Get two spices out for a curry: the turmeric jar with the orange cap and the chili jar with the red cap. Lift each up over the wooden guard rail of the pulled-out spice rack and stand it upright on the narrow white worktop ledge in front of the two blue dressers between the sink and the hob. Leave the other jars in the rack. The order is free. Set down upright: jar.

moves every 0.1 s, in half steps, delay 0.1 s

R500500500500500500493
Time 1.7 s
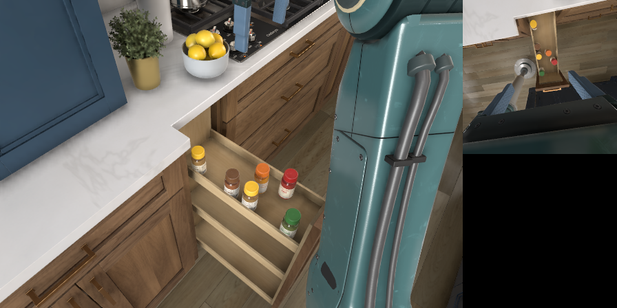C549 R510564376500600500558500581110

R502508500
R502520502500504500487
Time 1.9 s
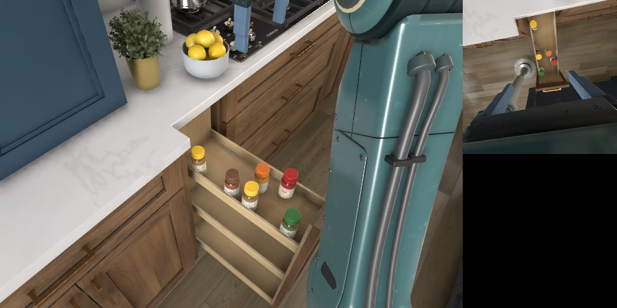C549 R510564376500600500558500581110

R507542505500508500500
R509564507500510500480
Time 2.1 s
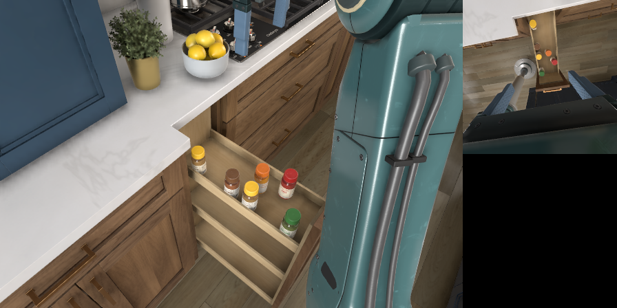C549 R510568377500600500560500580097

R513586508500514500500
R515600510500518500493
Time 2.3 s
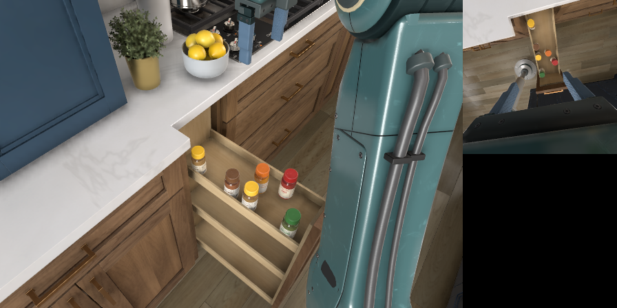C549 R511574377500600500562500578090

R518610512500520500500
R518610512500520500494
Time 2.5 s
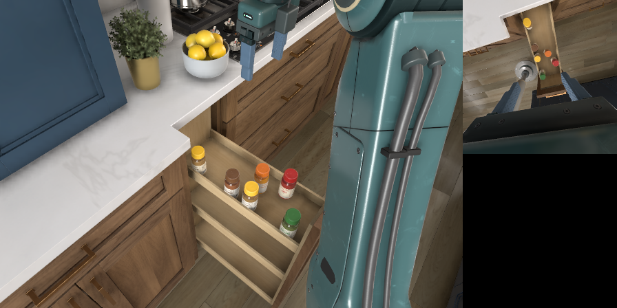C549 R513587379500600500569500573083

R518610512500522500500
R516612512500522500493
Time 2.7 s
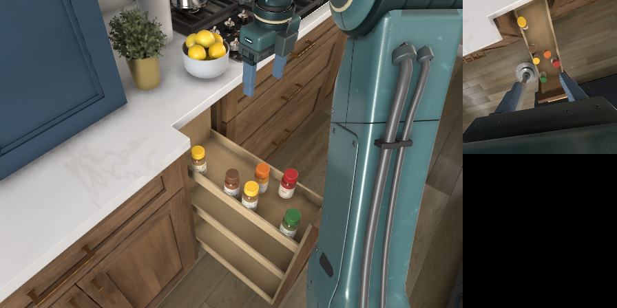C549 R515598380500600500574500567077

R515610510502522500500
R515612510502522500493
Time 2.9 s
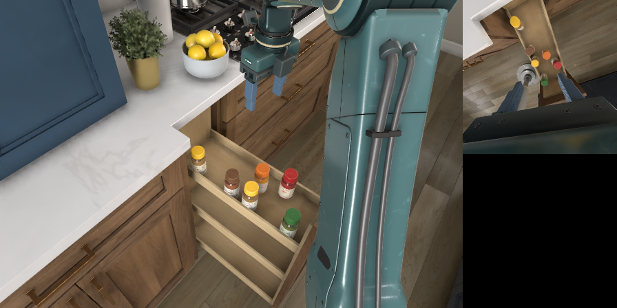C549 R517609381500600500579500561070

R517612510500522500500
R516612512500520500500
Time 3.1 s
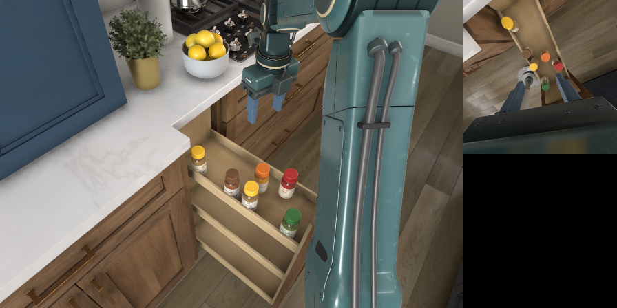C549 R518618382500600500582500557063

R515610510500520500500
R513612510500520500500
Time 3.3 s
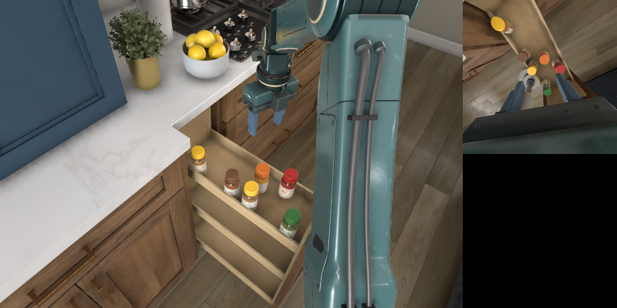C549 R520632383500600500587500549063

R513610508500520500500
R511608507500518500500
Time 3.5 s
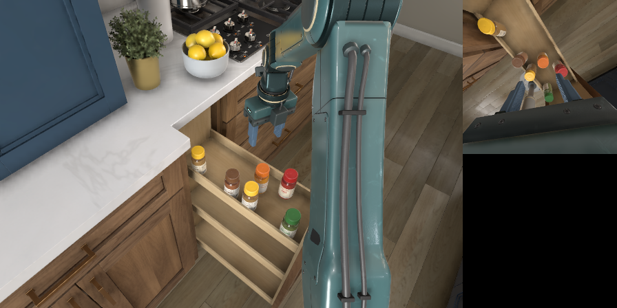C549 R521643384500600499590500543063

R509598505502516500500
R507582505502512500500
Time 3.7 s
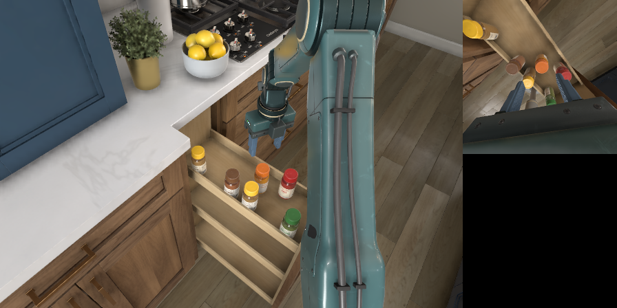C549 R522653384500600500593500538063

R504560503500508500500
R502542502500506500500
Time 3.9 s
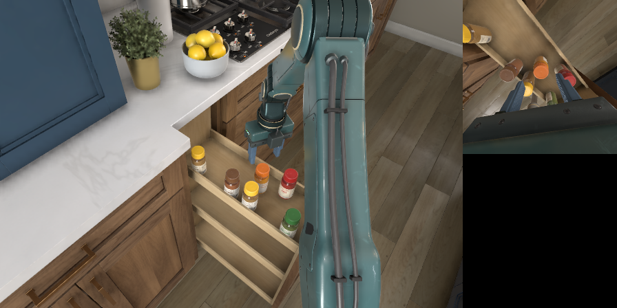C549 R523660385500600500594500535063

R500524500
hold
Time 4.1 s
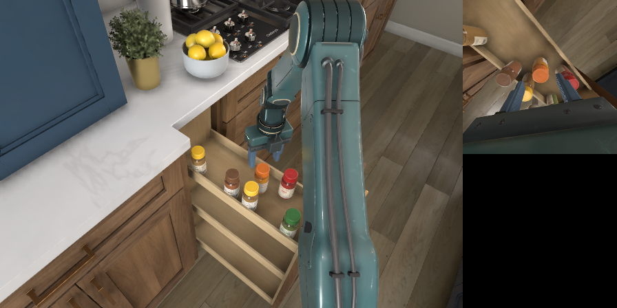C549 R523662385500600500594500534063

hold
R500500500
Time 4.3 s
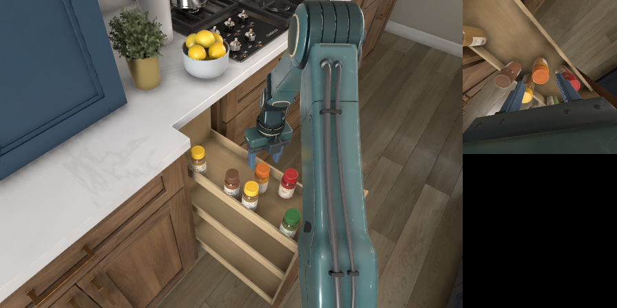C549 R523663385500600500594500534063

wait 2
R500514500
R502530500
R502550500
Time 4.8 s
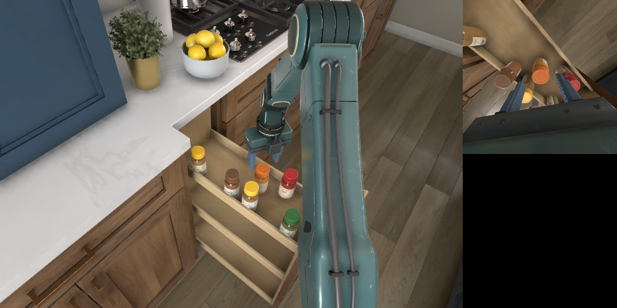C549 R523665385500600500594500534063

R502560502
R502562500
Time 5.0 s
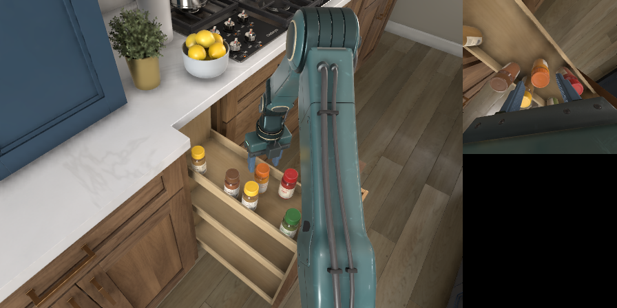C549 R523670384500600500594500534063

R502556500
R500542500
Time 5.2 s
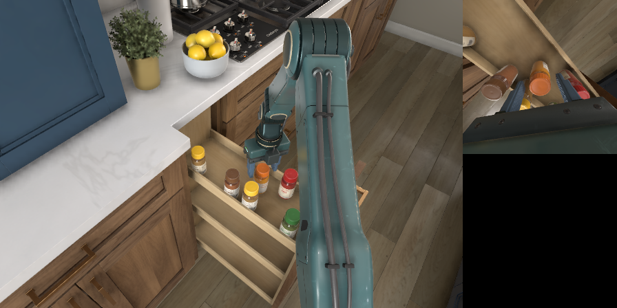C549 R523676385500600500594500534063

R500528500
hold
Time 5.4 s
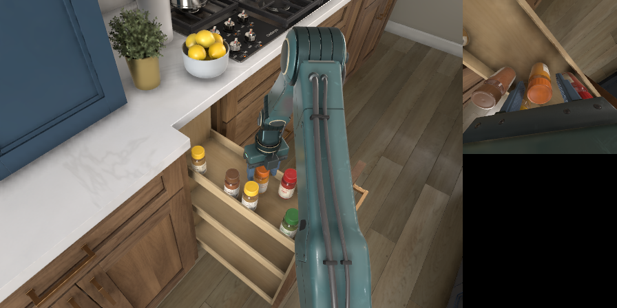C549 R523680384500600500594500534063

R500504500
hold
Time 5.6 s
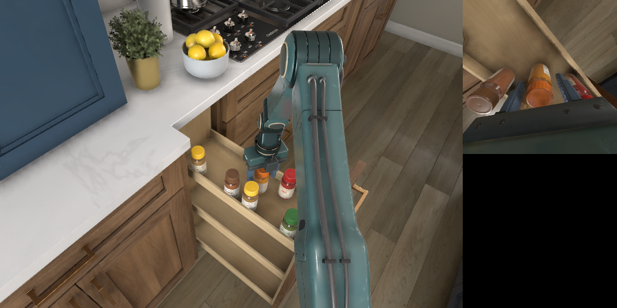C549 R523681385500600500594500534063

R500500500500500500460
R500500500500500500460
R500502500500500500460
hold
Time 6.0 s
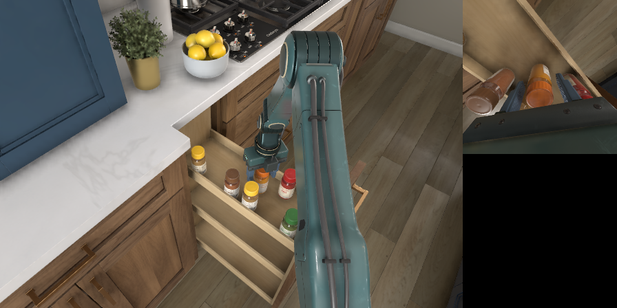C549 R523681385500600500594500534063

R500500500500500500460
R500500500500500500490
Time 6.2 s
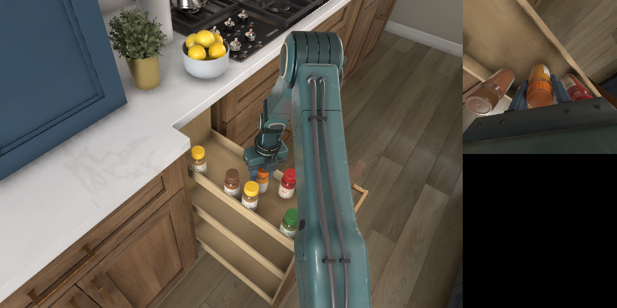C549 R523681385500600500594500534042

R500500500500500500490
R500500500500500500490
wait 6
R500486500
R500470500
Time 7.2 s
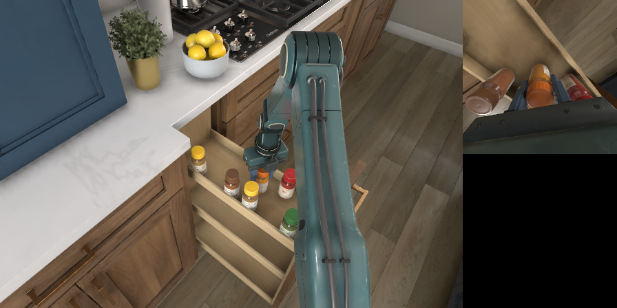C549 R523681385500600500594500534042

R498444502
R495420505
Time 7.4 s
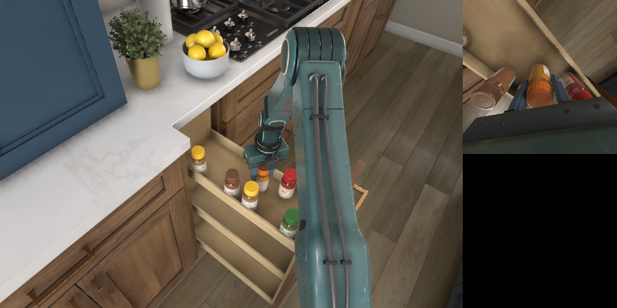C549 R523676385500600500594500534042

R485402506
R475392507
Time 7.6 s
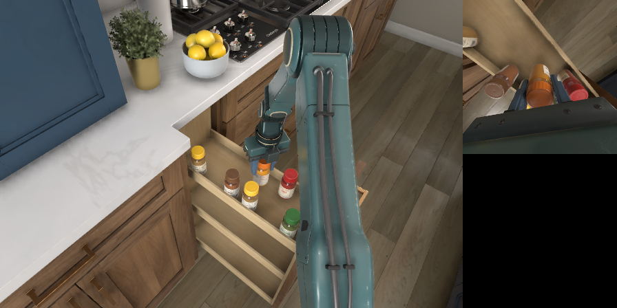C549 R522666385500600500594500534042

R464392503
R455392496
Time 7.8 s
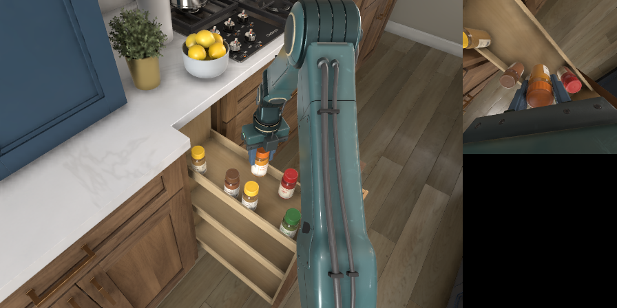C549 R519656386500600500594500534042

R447398481
R442406471
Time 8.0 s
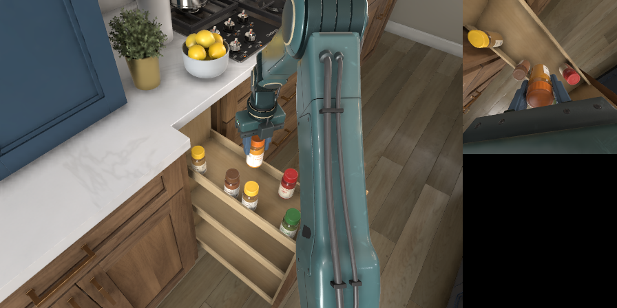C549 R514645384500600500594500534042

R436410462
R434416456
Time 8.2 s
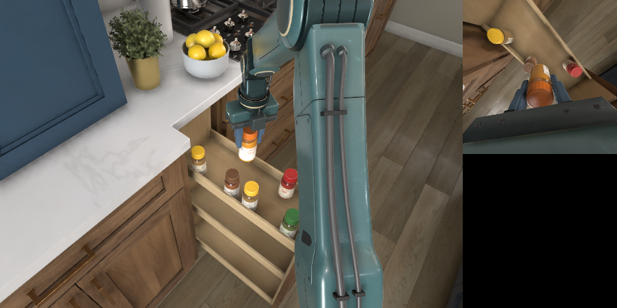C549 R507636381500600500594500534042

R429422453
R427426453
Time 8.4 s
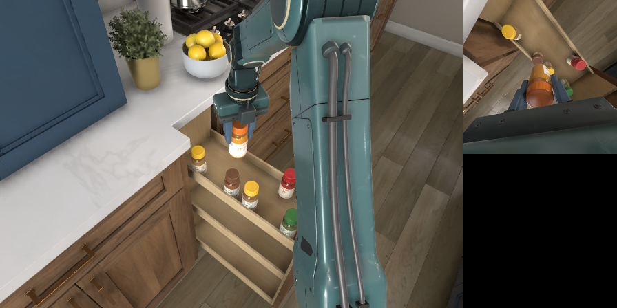C549 R500628376500600500594500534042

R421430454
R417436453
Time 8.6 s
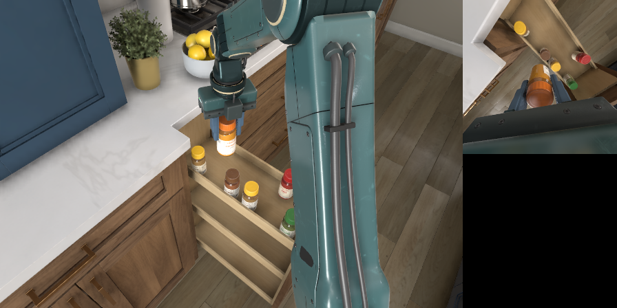C549 R495623373500600500594500534042

R409442454
R408448458
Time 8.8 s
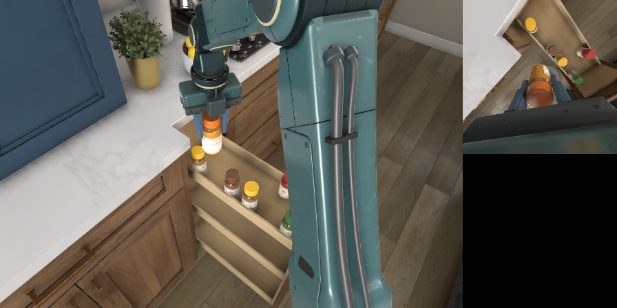C549 R484615367500600500594500534042

R402456461
R398464463
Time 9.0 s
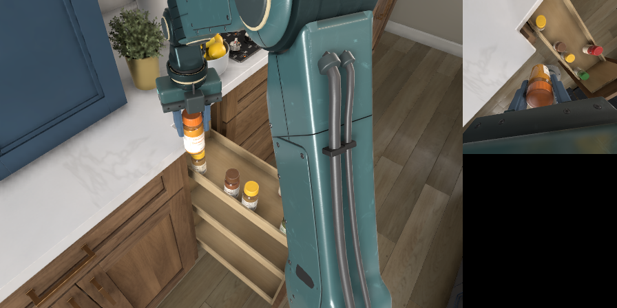C549 R474611363500600500594500534042

R392472464
R391482468
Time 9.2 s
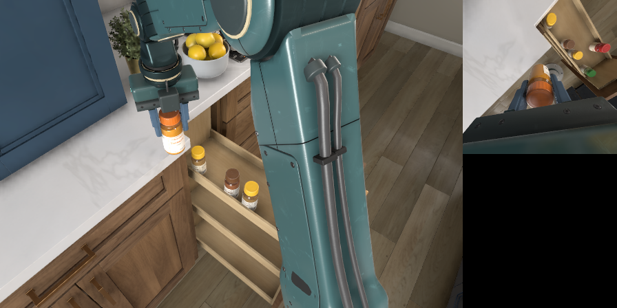C549 R463608360500600500594500534042

R389492472
R388498475
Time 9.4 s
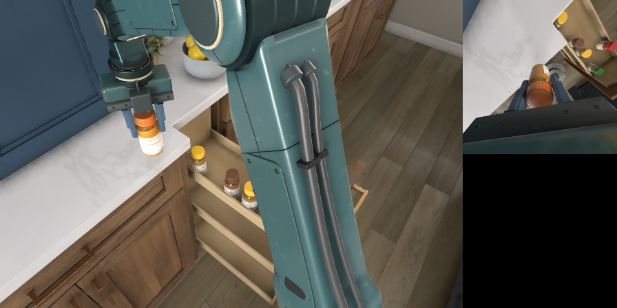C549 R452607357500600500594500534042

R390506476
R394514480
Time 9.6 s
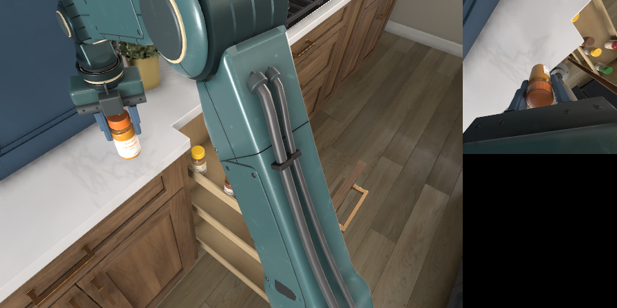C549 R441607355500600500594500534042

R409524484
R432532489
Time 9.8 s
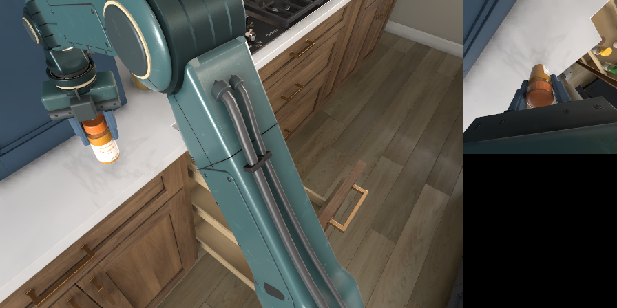C549 R431609353500600500594500534042

R461532493
R479528497
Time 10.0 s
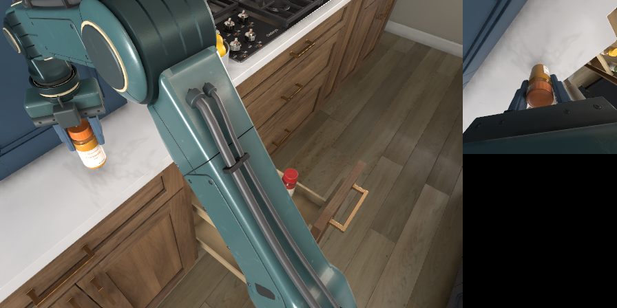C549 R427613352500600500594500534042

R494516499
hold
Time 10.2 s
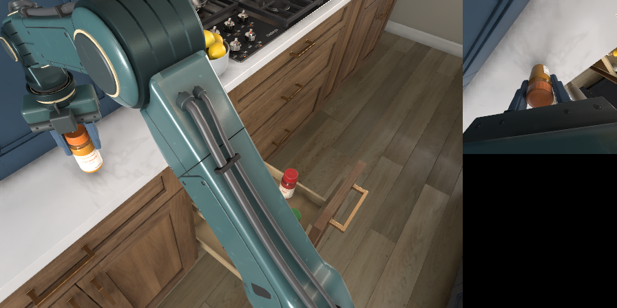C549 R426615352500600500594500534042

hold
hold
hold
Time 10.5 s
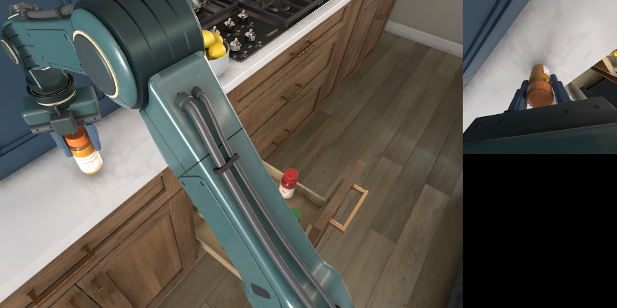C549 R426615352500600500594500534042

R500500500
R500504500
R500508500
R500510500
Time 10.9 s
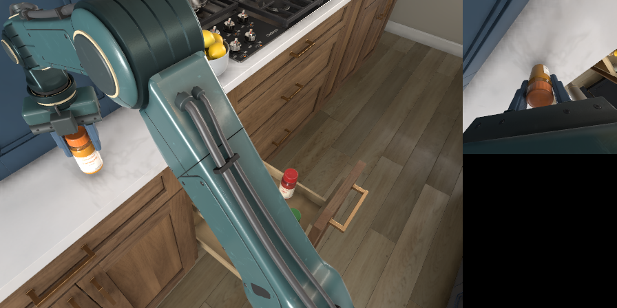C549 R426615352500600500594500534042

R500510500
R500510500
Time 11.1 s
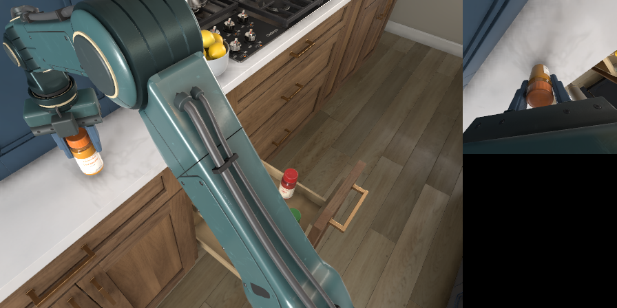C549 R426616352500600500594500534042

R500508500
R500506500
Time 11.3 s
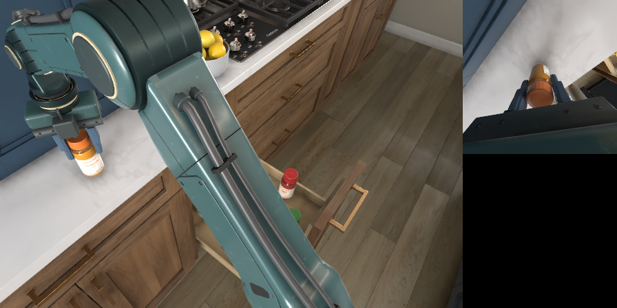C549 R426617352500600500594500534042

R500508500
R500500500
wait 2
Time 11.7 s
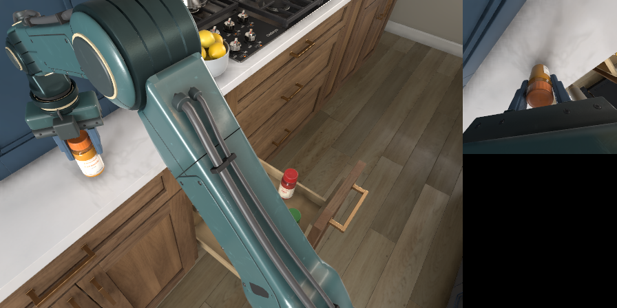C549 R426617352500600500594500534042

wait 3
R500500500500500500520
hold
hold
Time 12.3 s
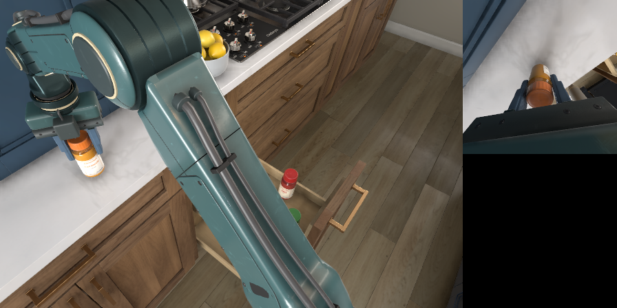C549 R426617352500600500594500534048

hold
hold
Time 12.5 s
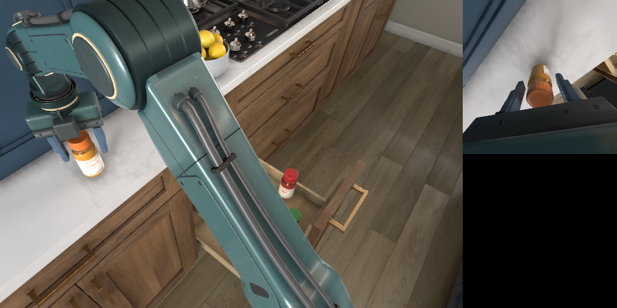C549 R426617352500600500594500534062

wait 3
R500486500
R500468500
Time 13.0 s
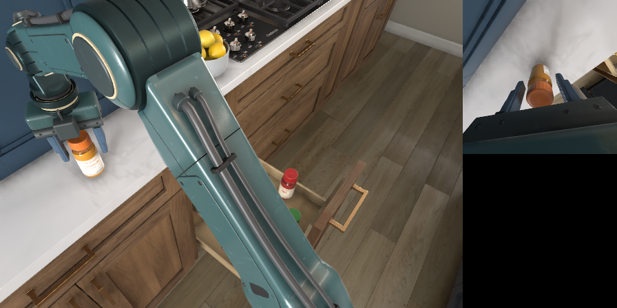C549 R426617352500600500594500534062

R500446500
R502434500
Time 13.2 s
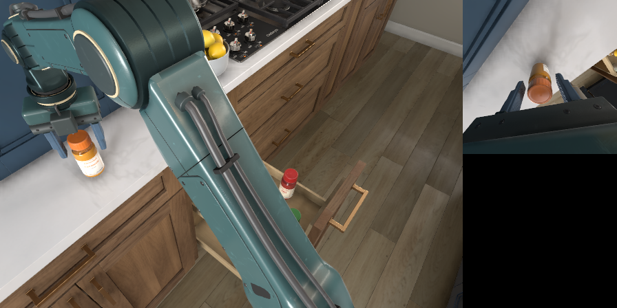C549 R426614352500600500594500534062

R508430503
R521440505
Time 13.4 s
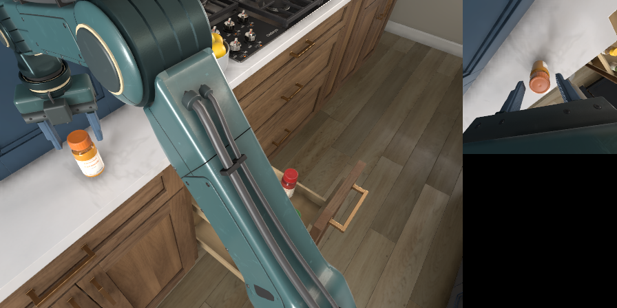C549 R426605352500600500594500534062

R544460512
R567484517
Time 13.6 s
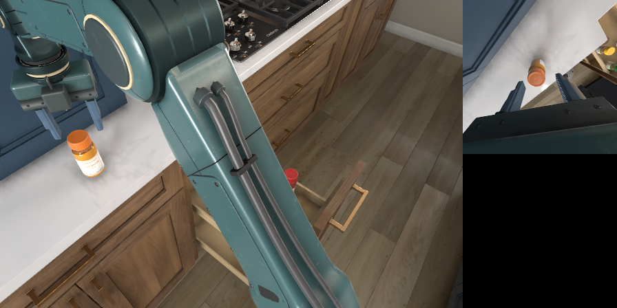C549 R430600353500600500594500534062

R588504525498500498500
R594518526
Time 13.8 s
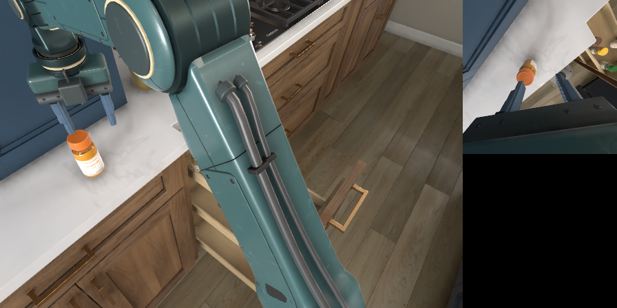C549 R438600355500600500594500534062

R603530529
R607536530498500500500
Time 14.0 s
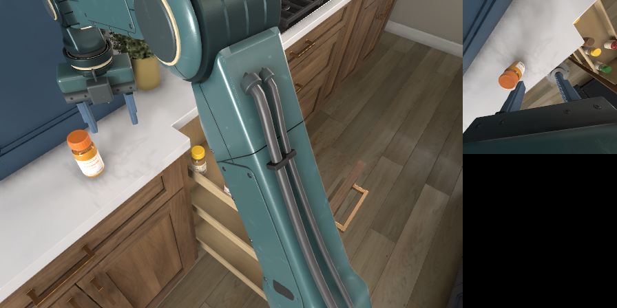C549 R446602357500600499594500534062

R609542530
R607544530498500498500
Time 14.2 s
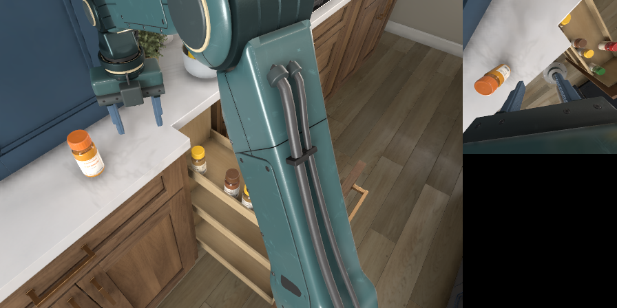C549 R457606360500600498594501534062

R607550530
R607552528498500498500
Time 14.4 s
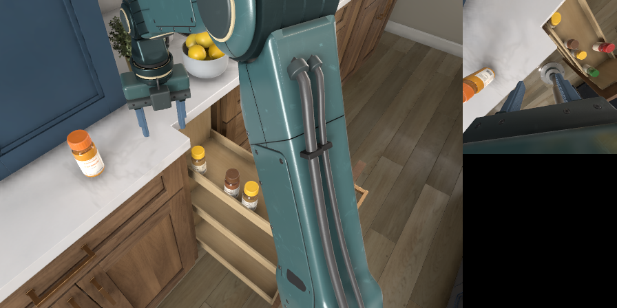C549 R467610363500600498594500534062

R604554526498500498500
R602554527498500498500
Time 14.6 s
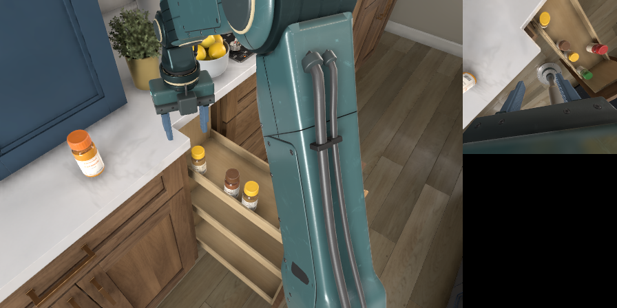C549 R481617366501600496594501534062

R600556527
R602558527498500498500
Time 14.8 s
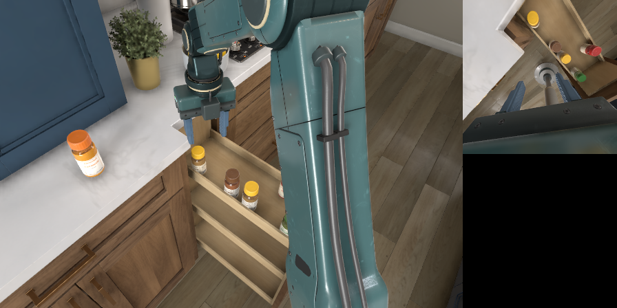C549 R491623369501600496594501534062

R602562527
R598560527
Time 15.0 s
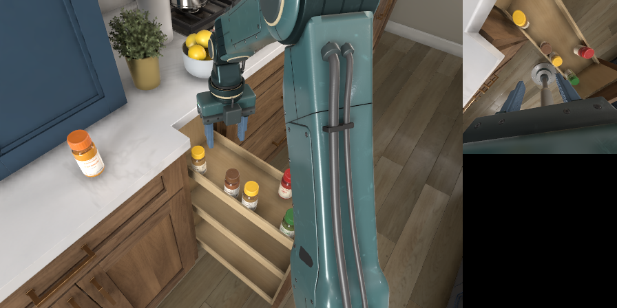C549 R501629371501600495594501534062

R598562525498500498500
R598564525
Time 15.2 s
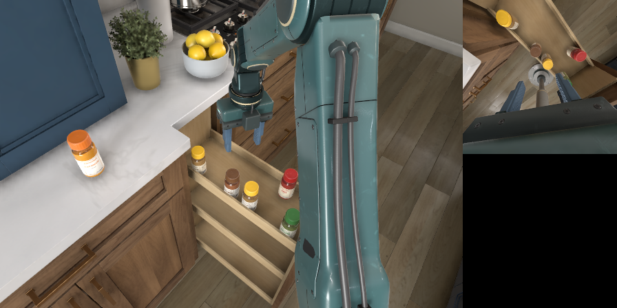C549 R511635374501600494594501534062

R598568525498500498500
R596570525
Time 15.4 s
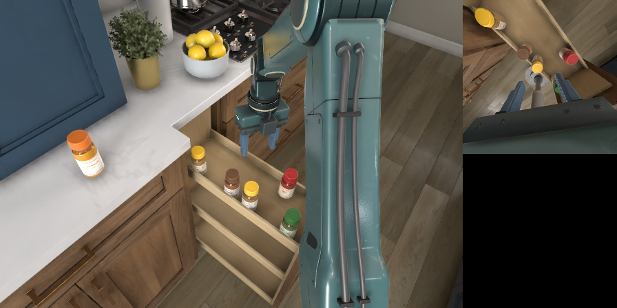C549 R521642376502600493594501534062

R592572524
R586572521498500498500
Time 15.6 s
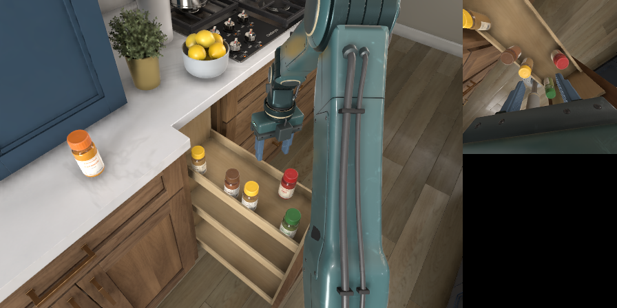C549 R528647378502600493594501534062

R571570515
R552562511
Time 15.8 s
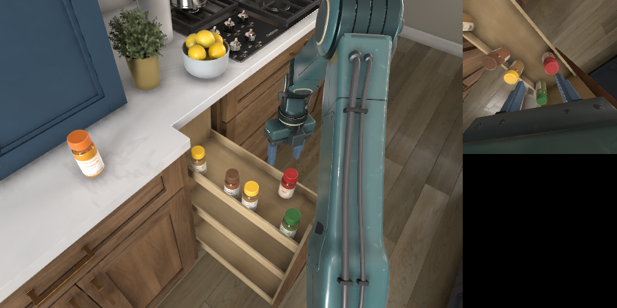C549 R538656380502600492594501534062

R531548506
R515534504
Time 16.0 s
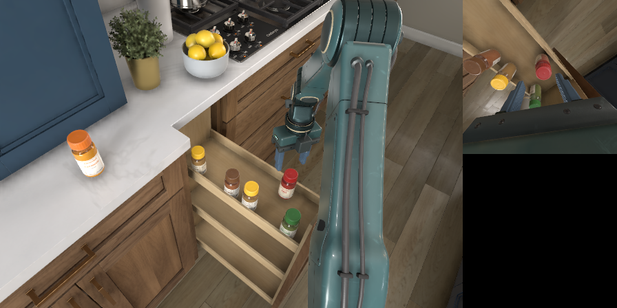C549 R542661381502600492594501534062

R504518501
R500508500
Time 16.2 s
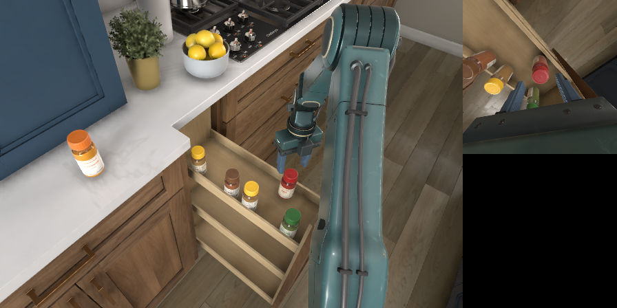C549 R542663381502600492594500534062

hold
hold
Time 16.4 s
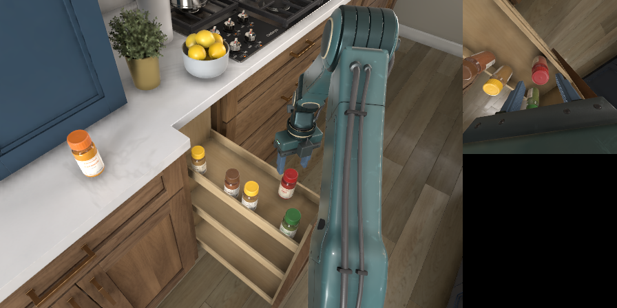C549 R542664381503600492594500534062

hold
R502512498
R502528498
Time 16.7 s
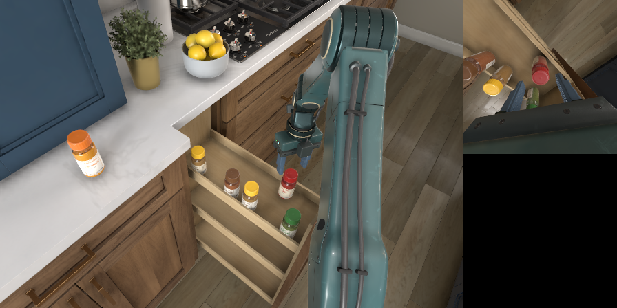C549 R542664381503600492594500534062

R503548494
R503558492
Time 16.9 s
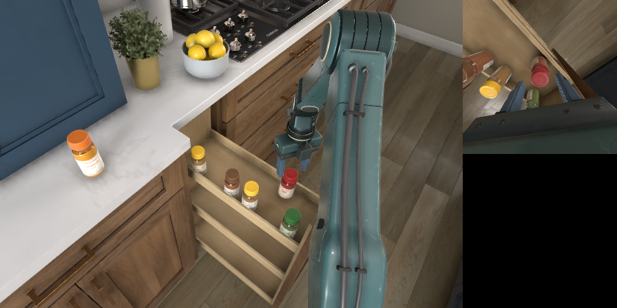C549 R542669380503600492594500534062

R503560494
R501554496
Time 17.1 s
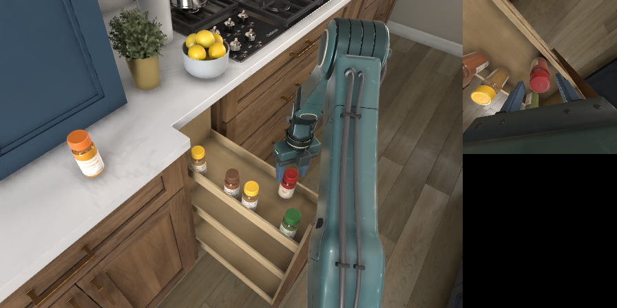C549 R543675379503600492594500534062

R500540498
R500526500
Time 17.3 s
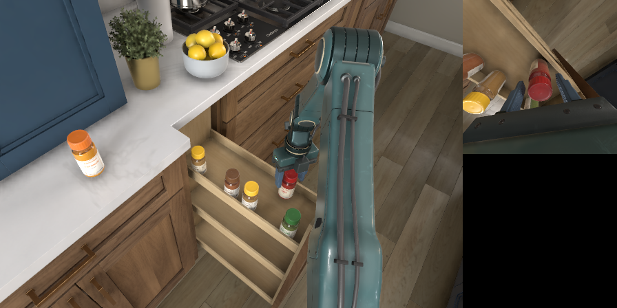C549 R543680379503600492594500534062

R500512500
hold
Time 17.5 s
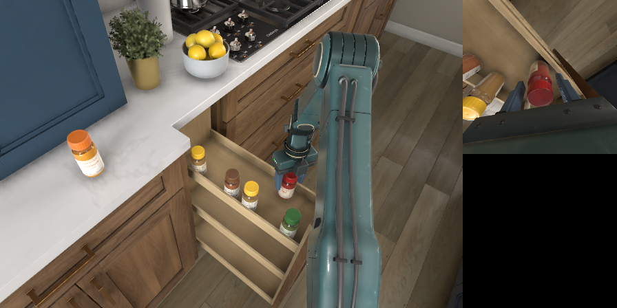C549 R543681379503600492594500534062

hold
R500500500500500500460
R500500500500500500460
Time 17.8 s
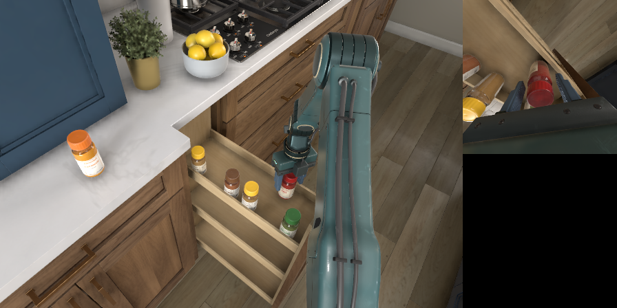C549 R543681379503600492594500534062

R500500500500500500460
hold
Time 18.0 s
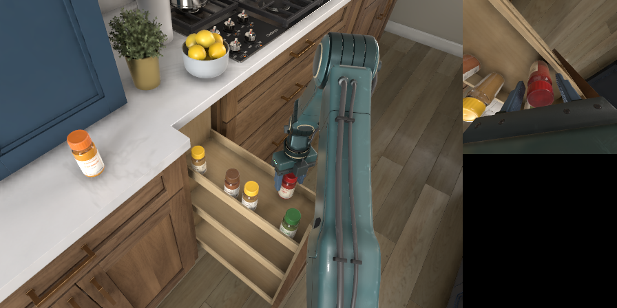C549 R543681379503600492594500534054

R500502500500500500460
R500502500500500500490
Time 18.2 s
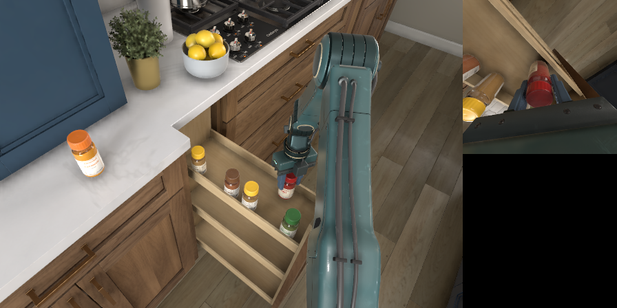C549 R543681379502600492594500534043

R500502500500500500490
R500502500500500500490
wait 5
R500486500
R500468500
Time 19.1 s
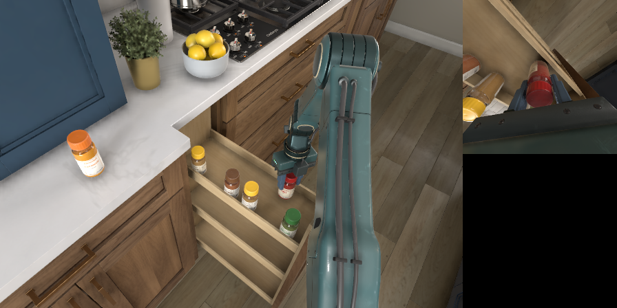C549 R543681379502600492594500534043

R496442501
R490424499
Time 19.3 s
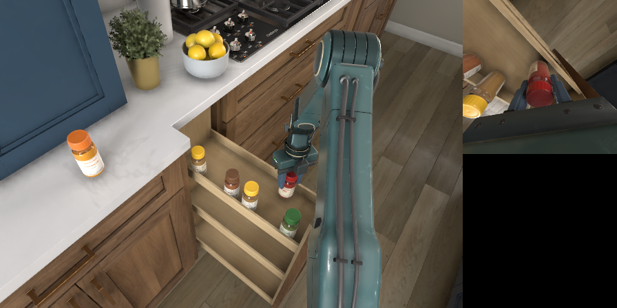C549 R543677379503600492594500534043

R471408496
R452402490
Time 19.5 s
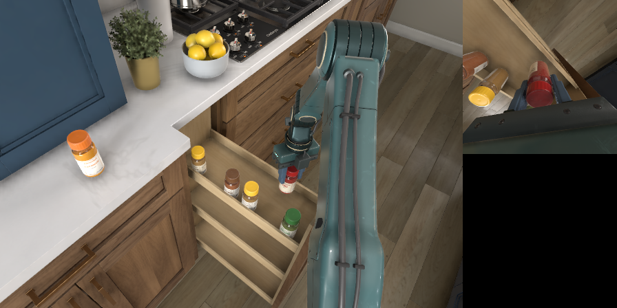C549 R542671379503600492594500534043

R436400486
R427404485
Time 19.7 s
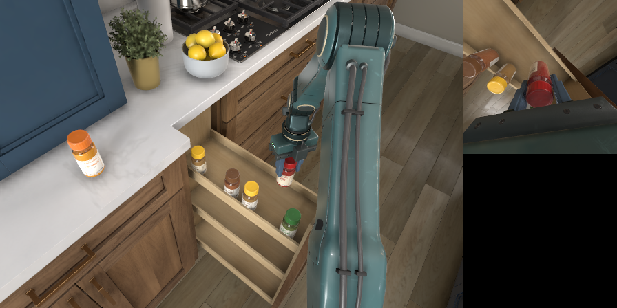C549 R536659378503600492594500534043

R423408484
R421412484
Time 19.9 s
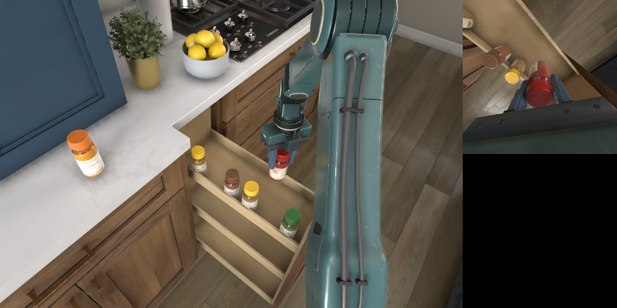C549 R529650377503600492594500534043

R417414483
R413416483
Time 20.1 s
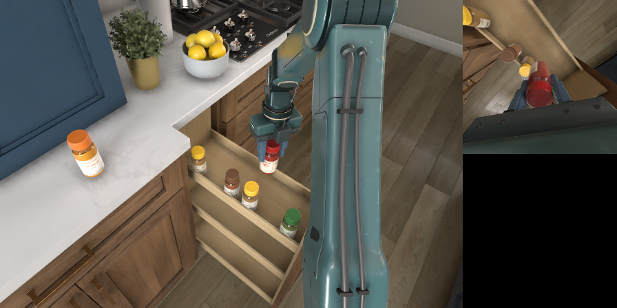C549 R521641375503600492594500534043

R413420485
R409420486
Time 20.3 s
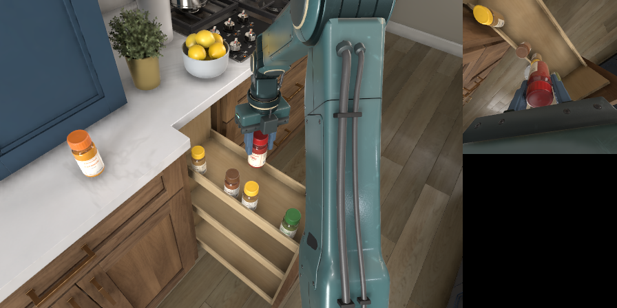C549 R512633373503600492594500534043

R407426486
R403430487
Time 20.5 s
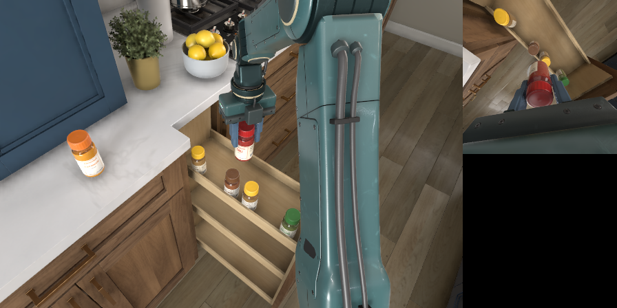C549 R503625372503600492594500534043

R399436487
R395440488
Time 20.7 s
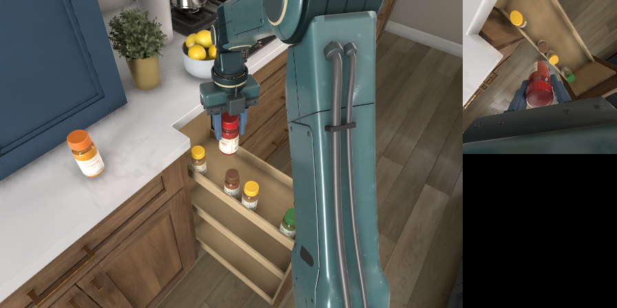C549 R493618371503600492594500534043

R392450490
R388458493
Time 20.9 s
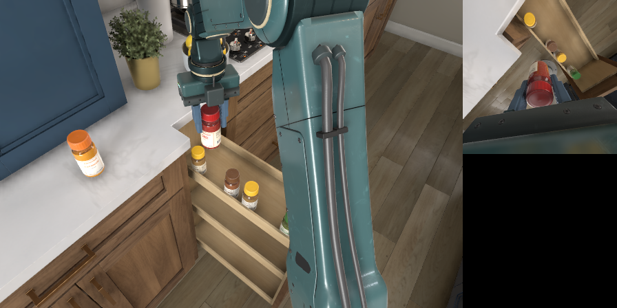C549 R483612370503600492594500534043

R384470493
R382480496
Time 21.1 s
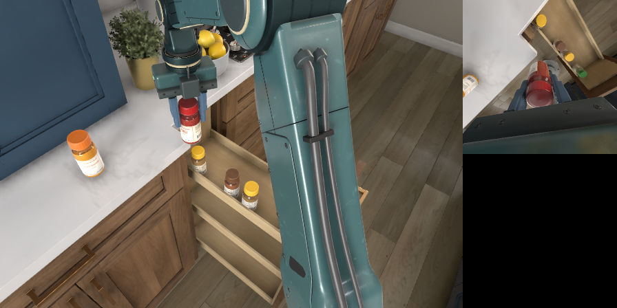C549 R471609369503600492594500534043

R381494498
R387506499
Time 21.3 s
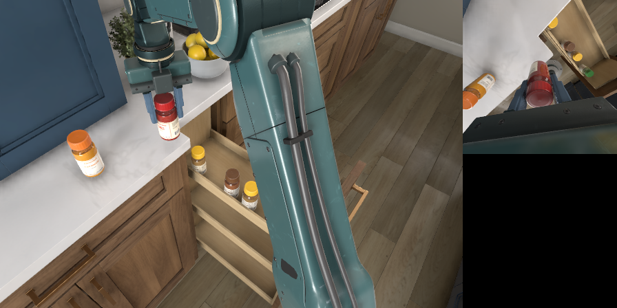C549 R462607369503600492594500534043

R403522499
R425532500
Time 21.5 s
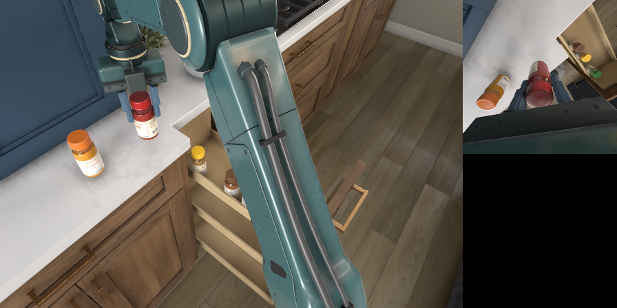C549 R451607369503600492594500534043

R454534502
R478528501
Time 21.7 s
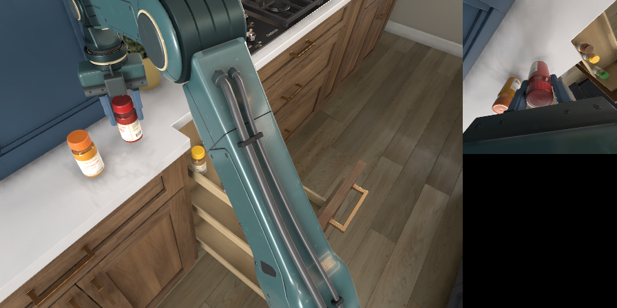C549 R442611369503600492594500534043

R494518501
hold
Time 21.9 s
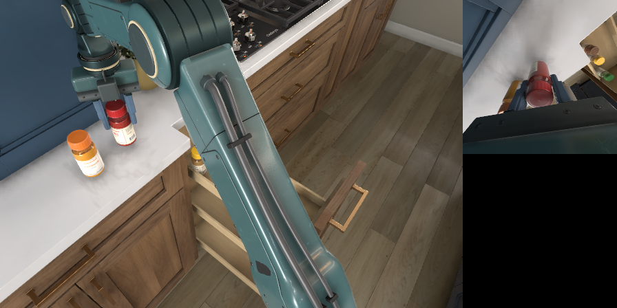C549 R440614369503600492594500534043

hold
hold
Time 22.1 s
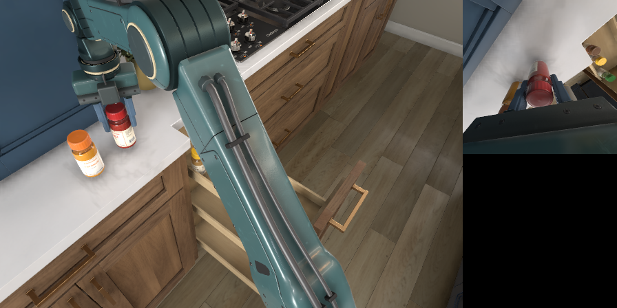C549 R440615369503600492594500534043

hold
R500504500
R500508500
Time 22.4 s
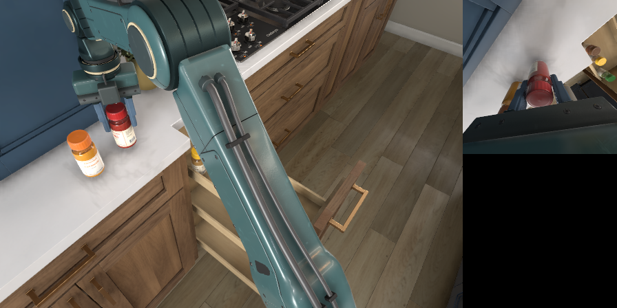C549 R440615369503600492594500534043

R500512500
R500510500
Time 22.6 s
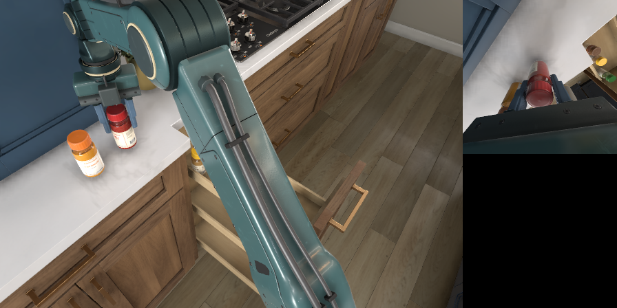C549 R440616369503600492594500534043

R500508500
R500506500
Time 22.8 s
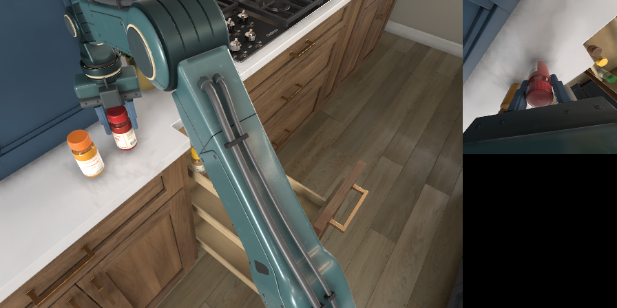C549 R440617369503600492594500534043

R500506500
R500506500
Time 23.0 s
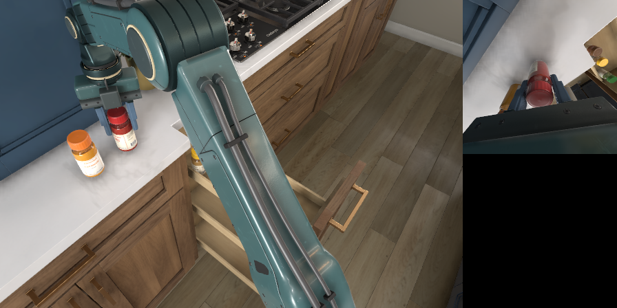C549 R440617369503600492594500534043

R500500500
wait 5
R500500500500500500519
hold
hold
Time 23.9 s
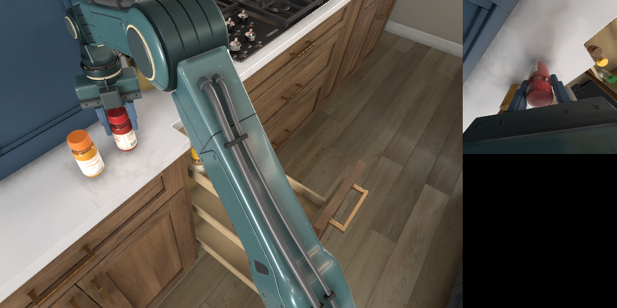C549 R440617369503600492594500534043

hold
hold
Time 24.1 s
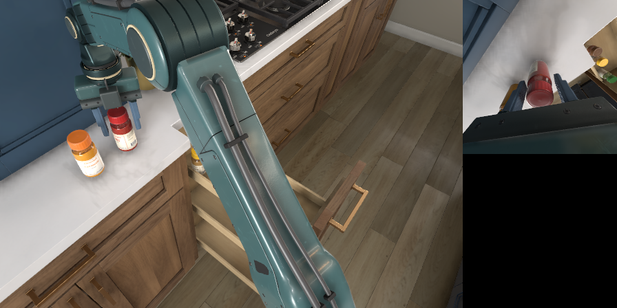C549 R440617369503600492594500534062

hold
R500498500
R500486502
R500468502
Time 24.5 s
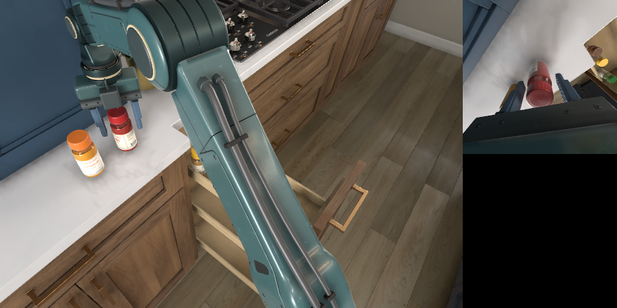C549 R440617369503600492594500534062

R498448502
R500436502
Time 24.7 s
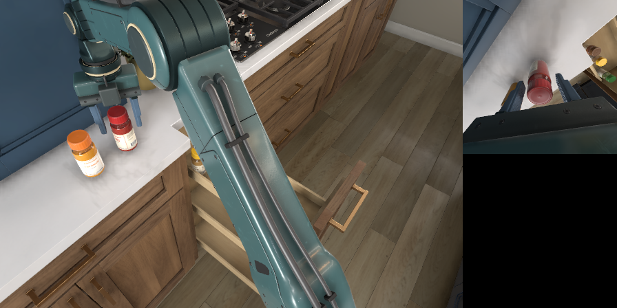C549 R440613370503600492594500534062

R508426497
R517426490
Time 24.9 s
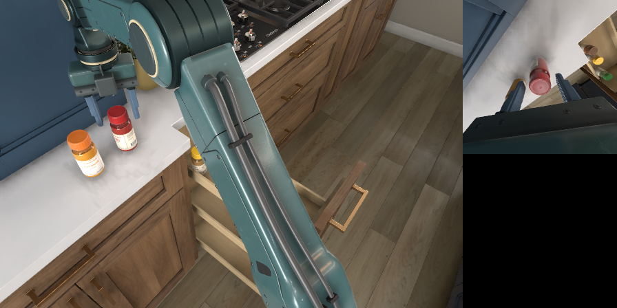C549 R440607370503600492594500534062

R530436480
R537452473
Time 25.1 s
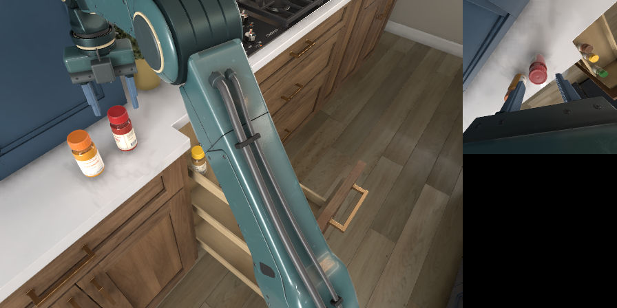C549 R441601369502600492594500534062

R535470473
R526486480
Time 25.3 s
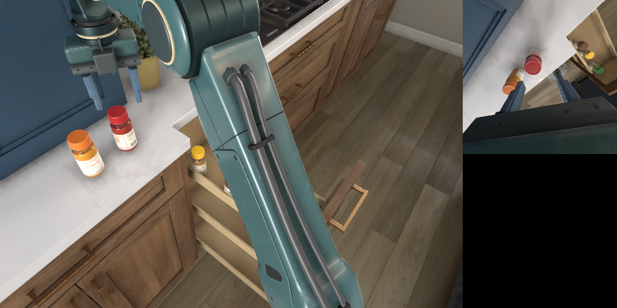C549 R446595366502600492594500534062

R515496490
hold
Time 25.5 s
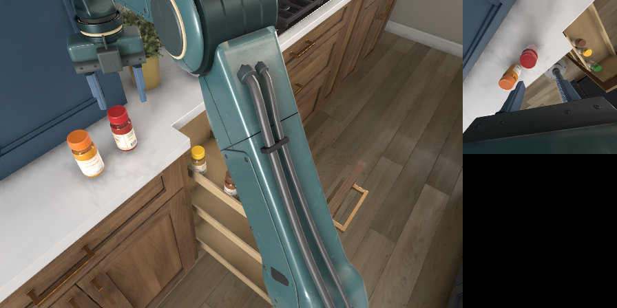C549 R448594364502600492594500534062

R500500500
hold
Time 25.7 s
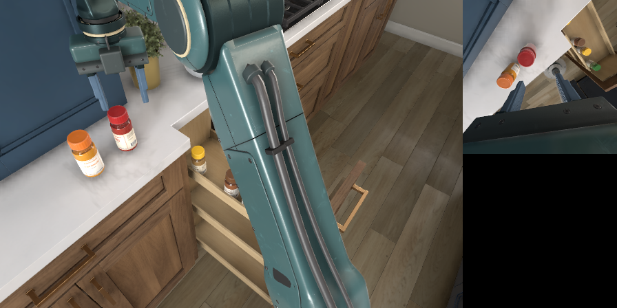C549 R449594364503600492594500534062

hold
hold
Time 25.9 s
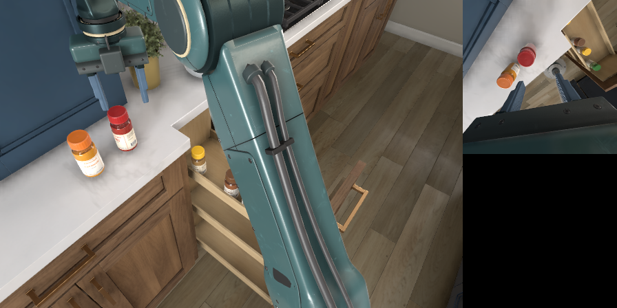C549 R449594364503600492594500534062

hold
hold
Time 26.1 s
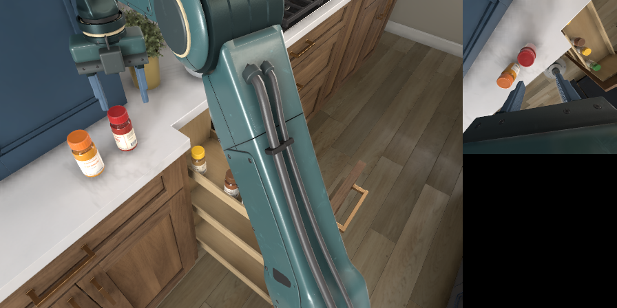C549 R448594364503600492594500534062

hold
hold
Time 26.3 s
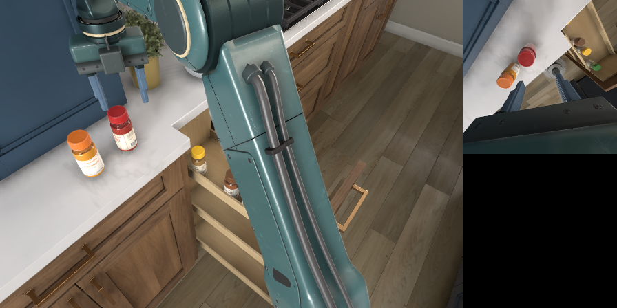C549 R448594364503600492594500534062

done
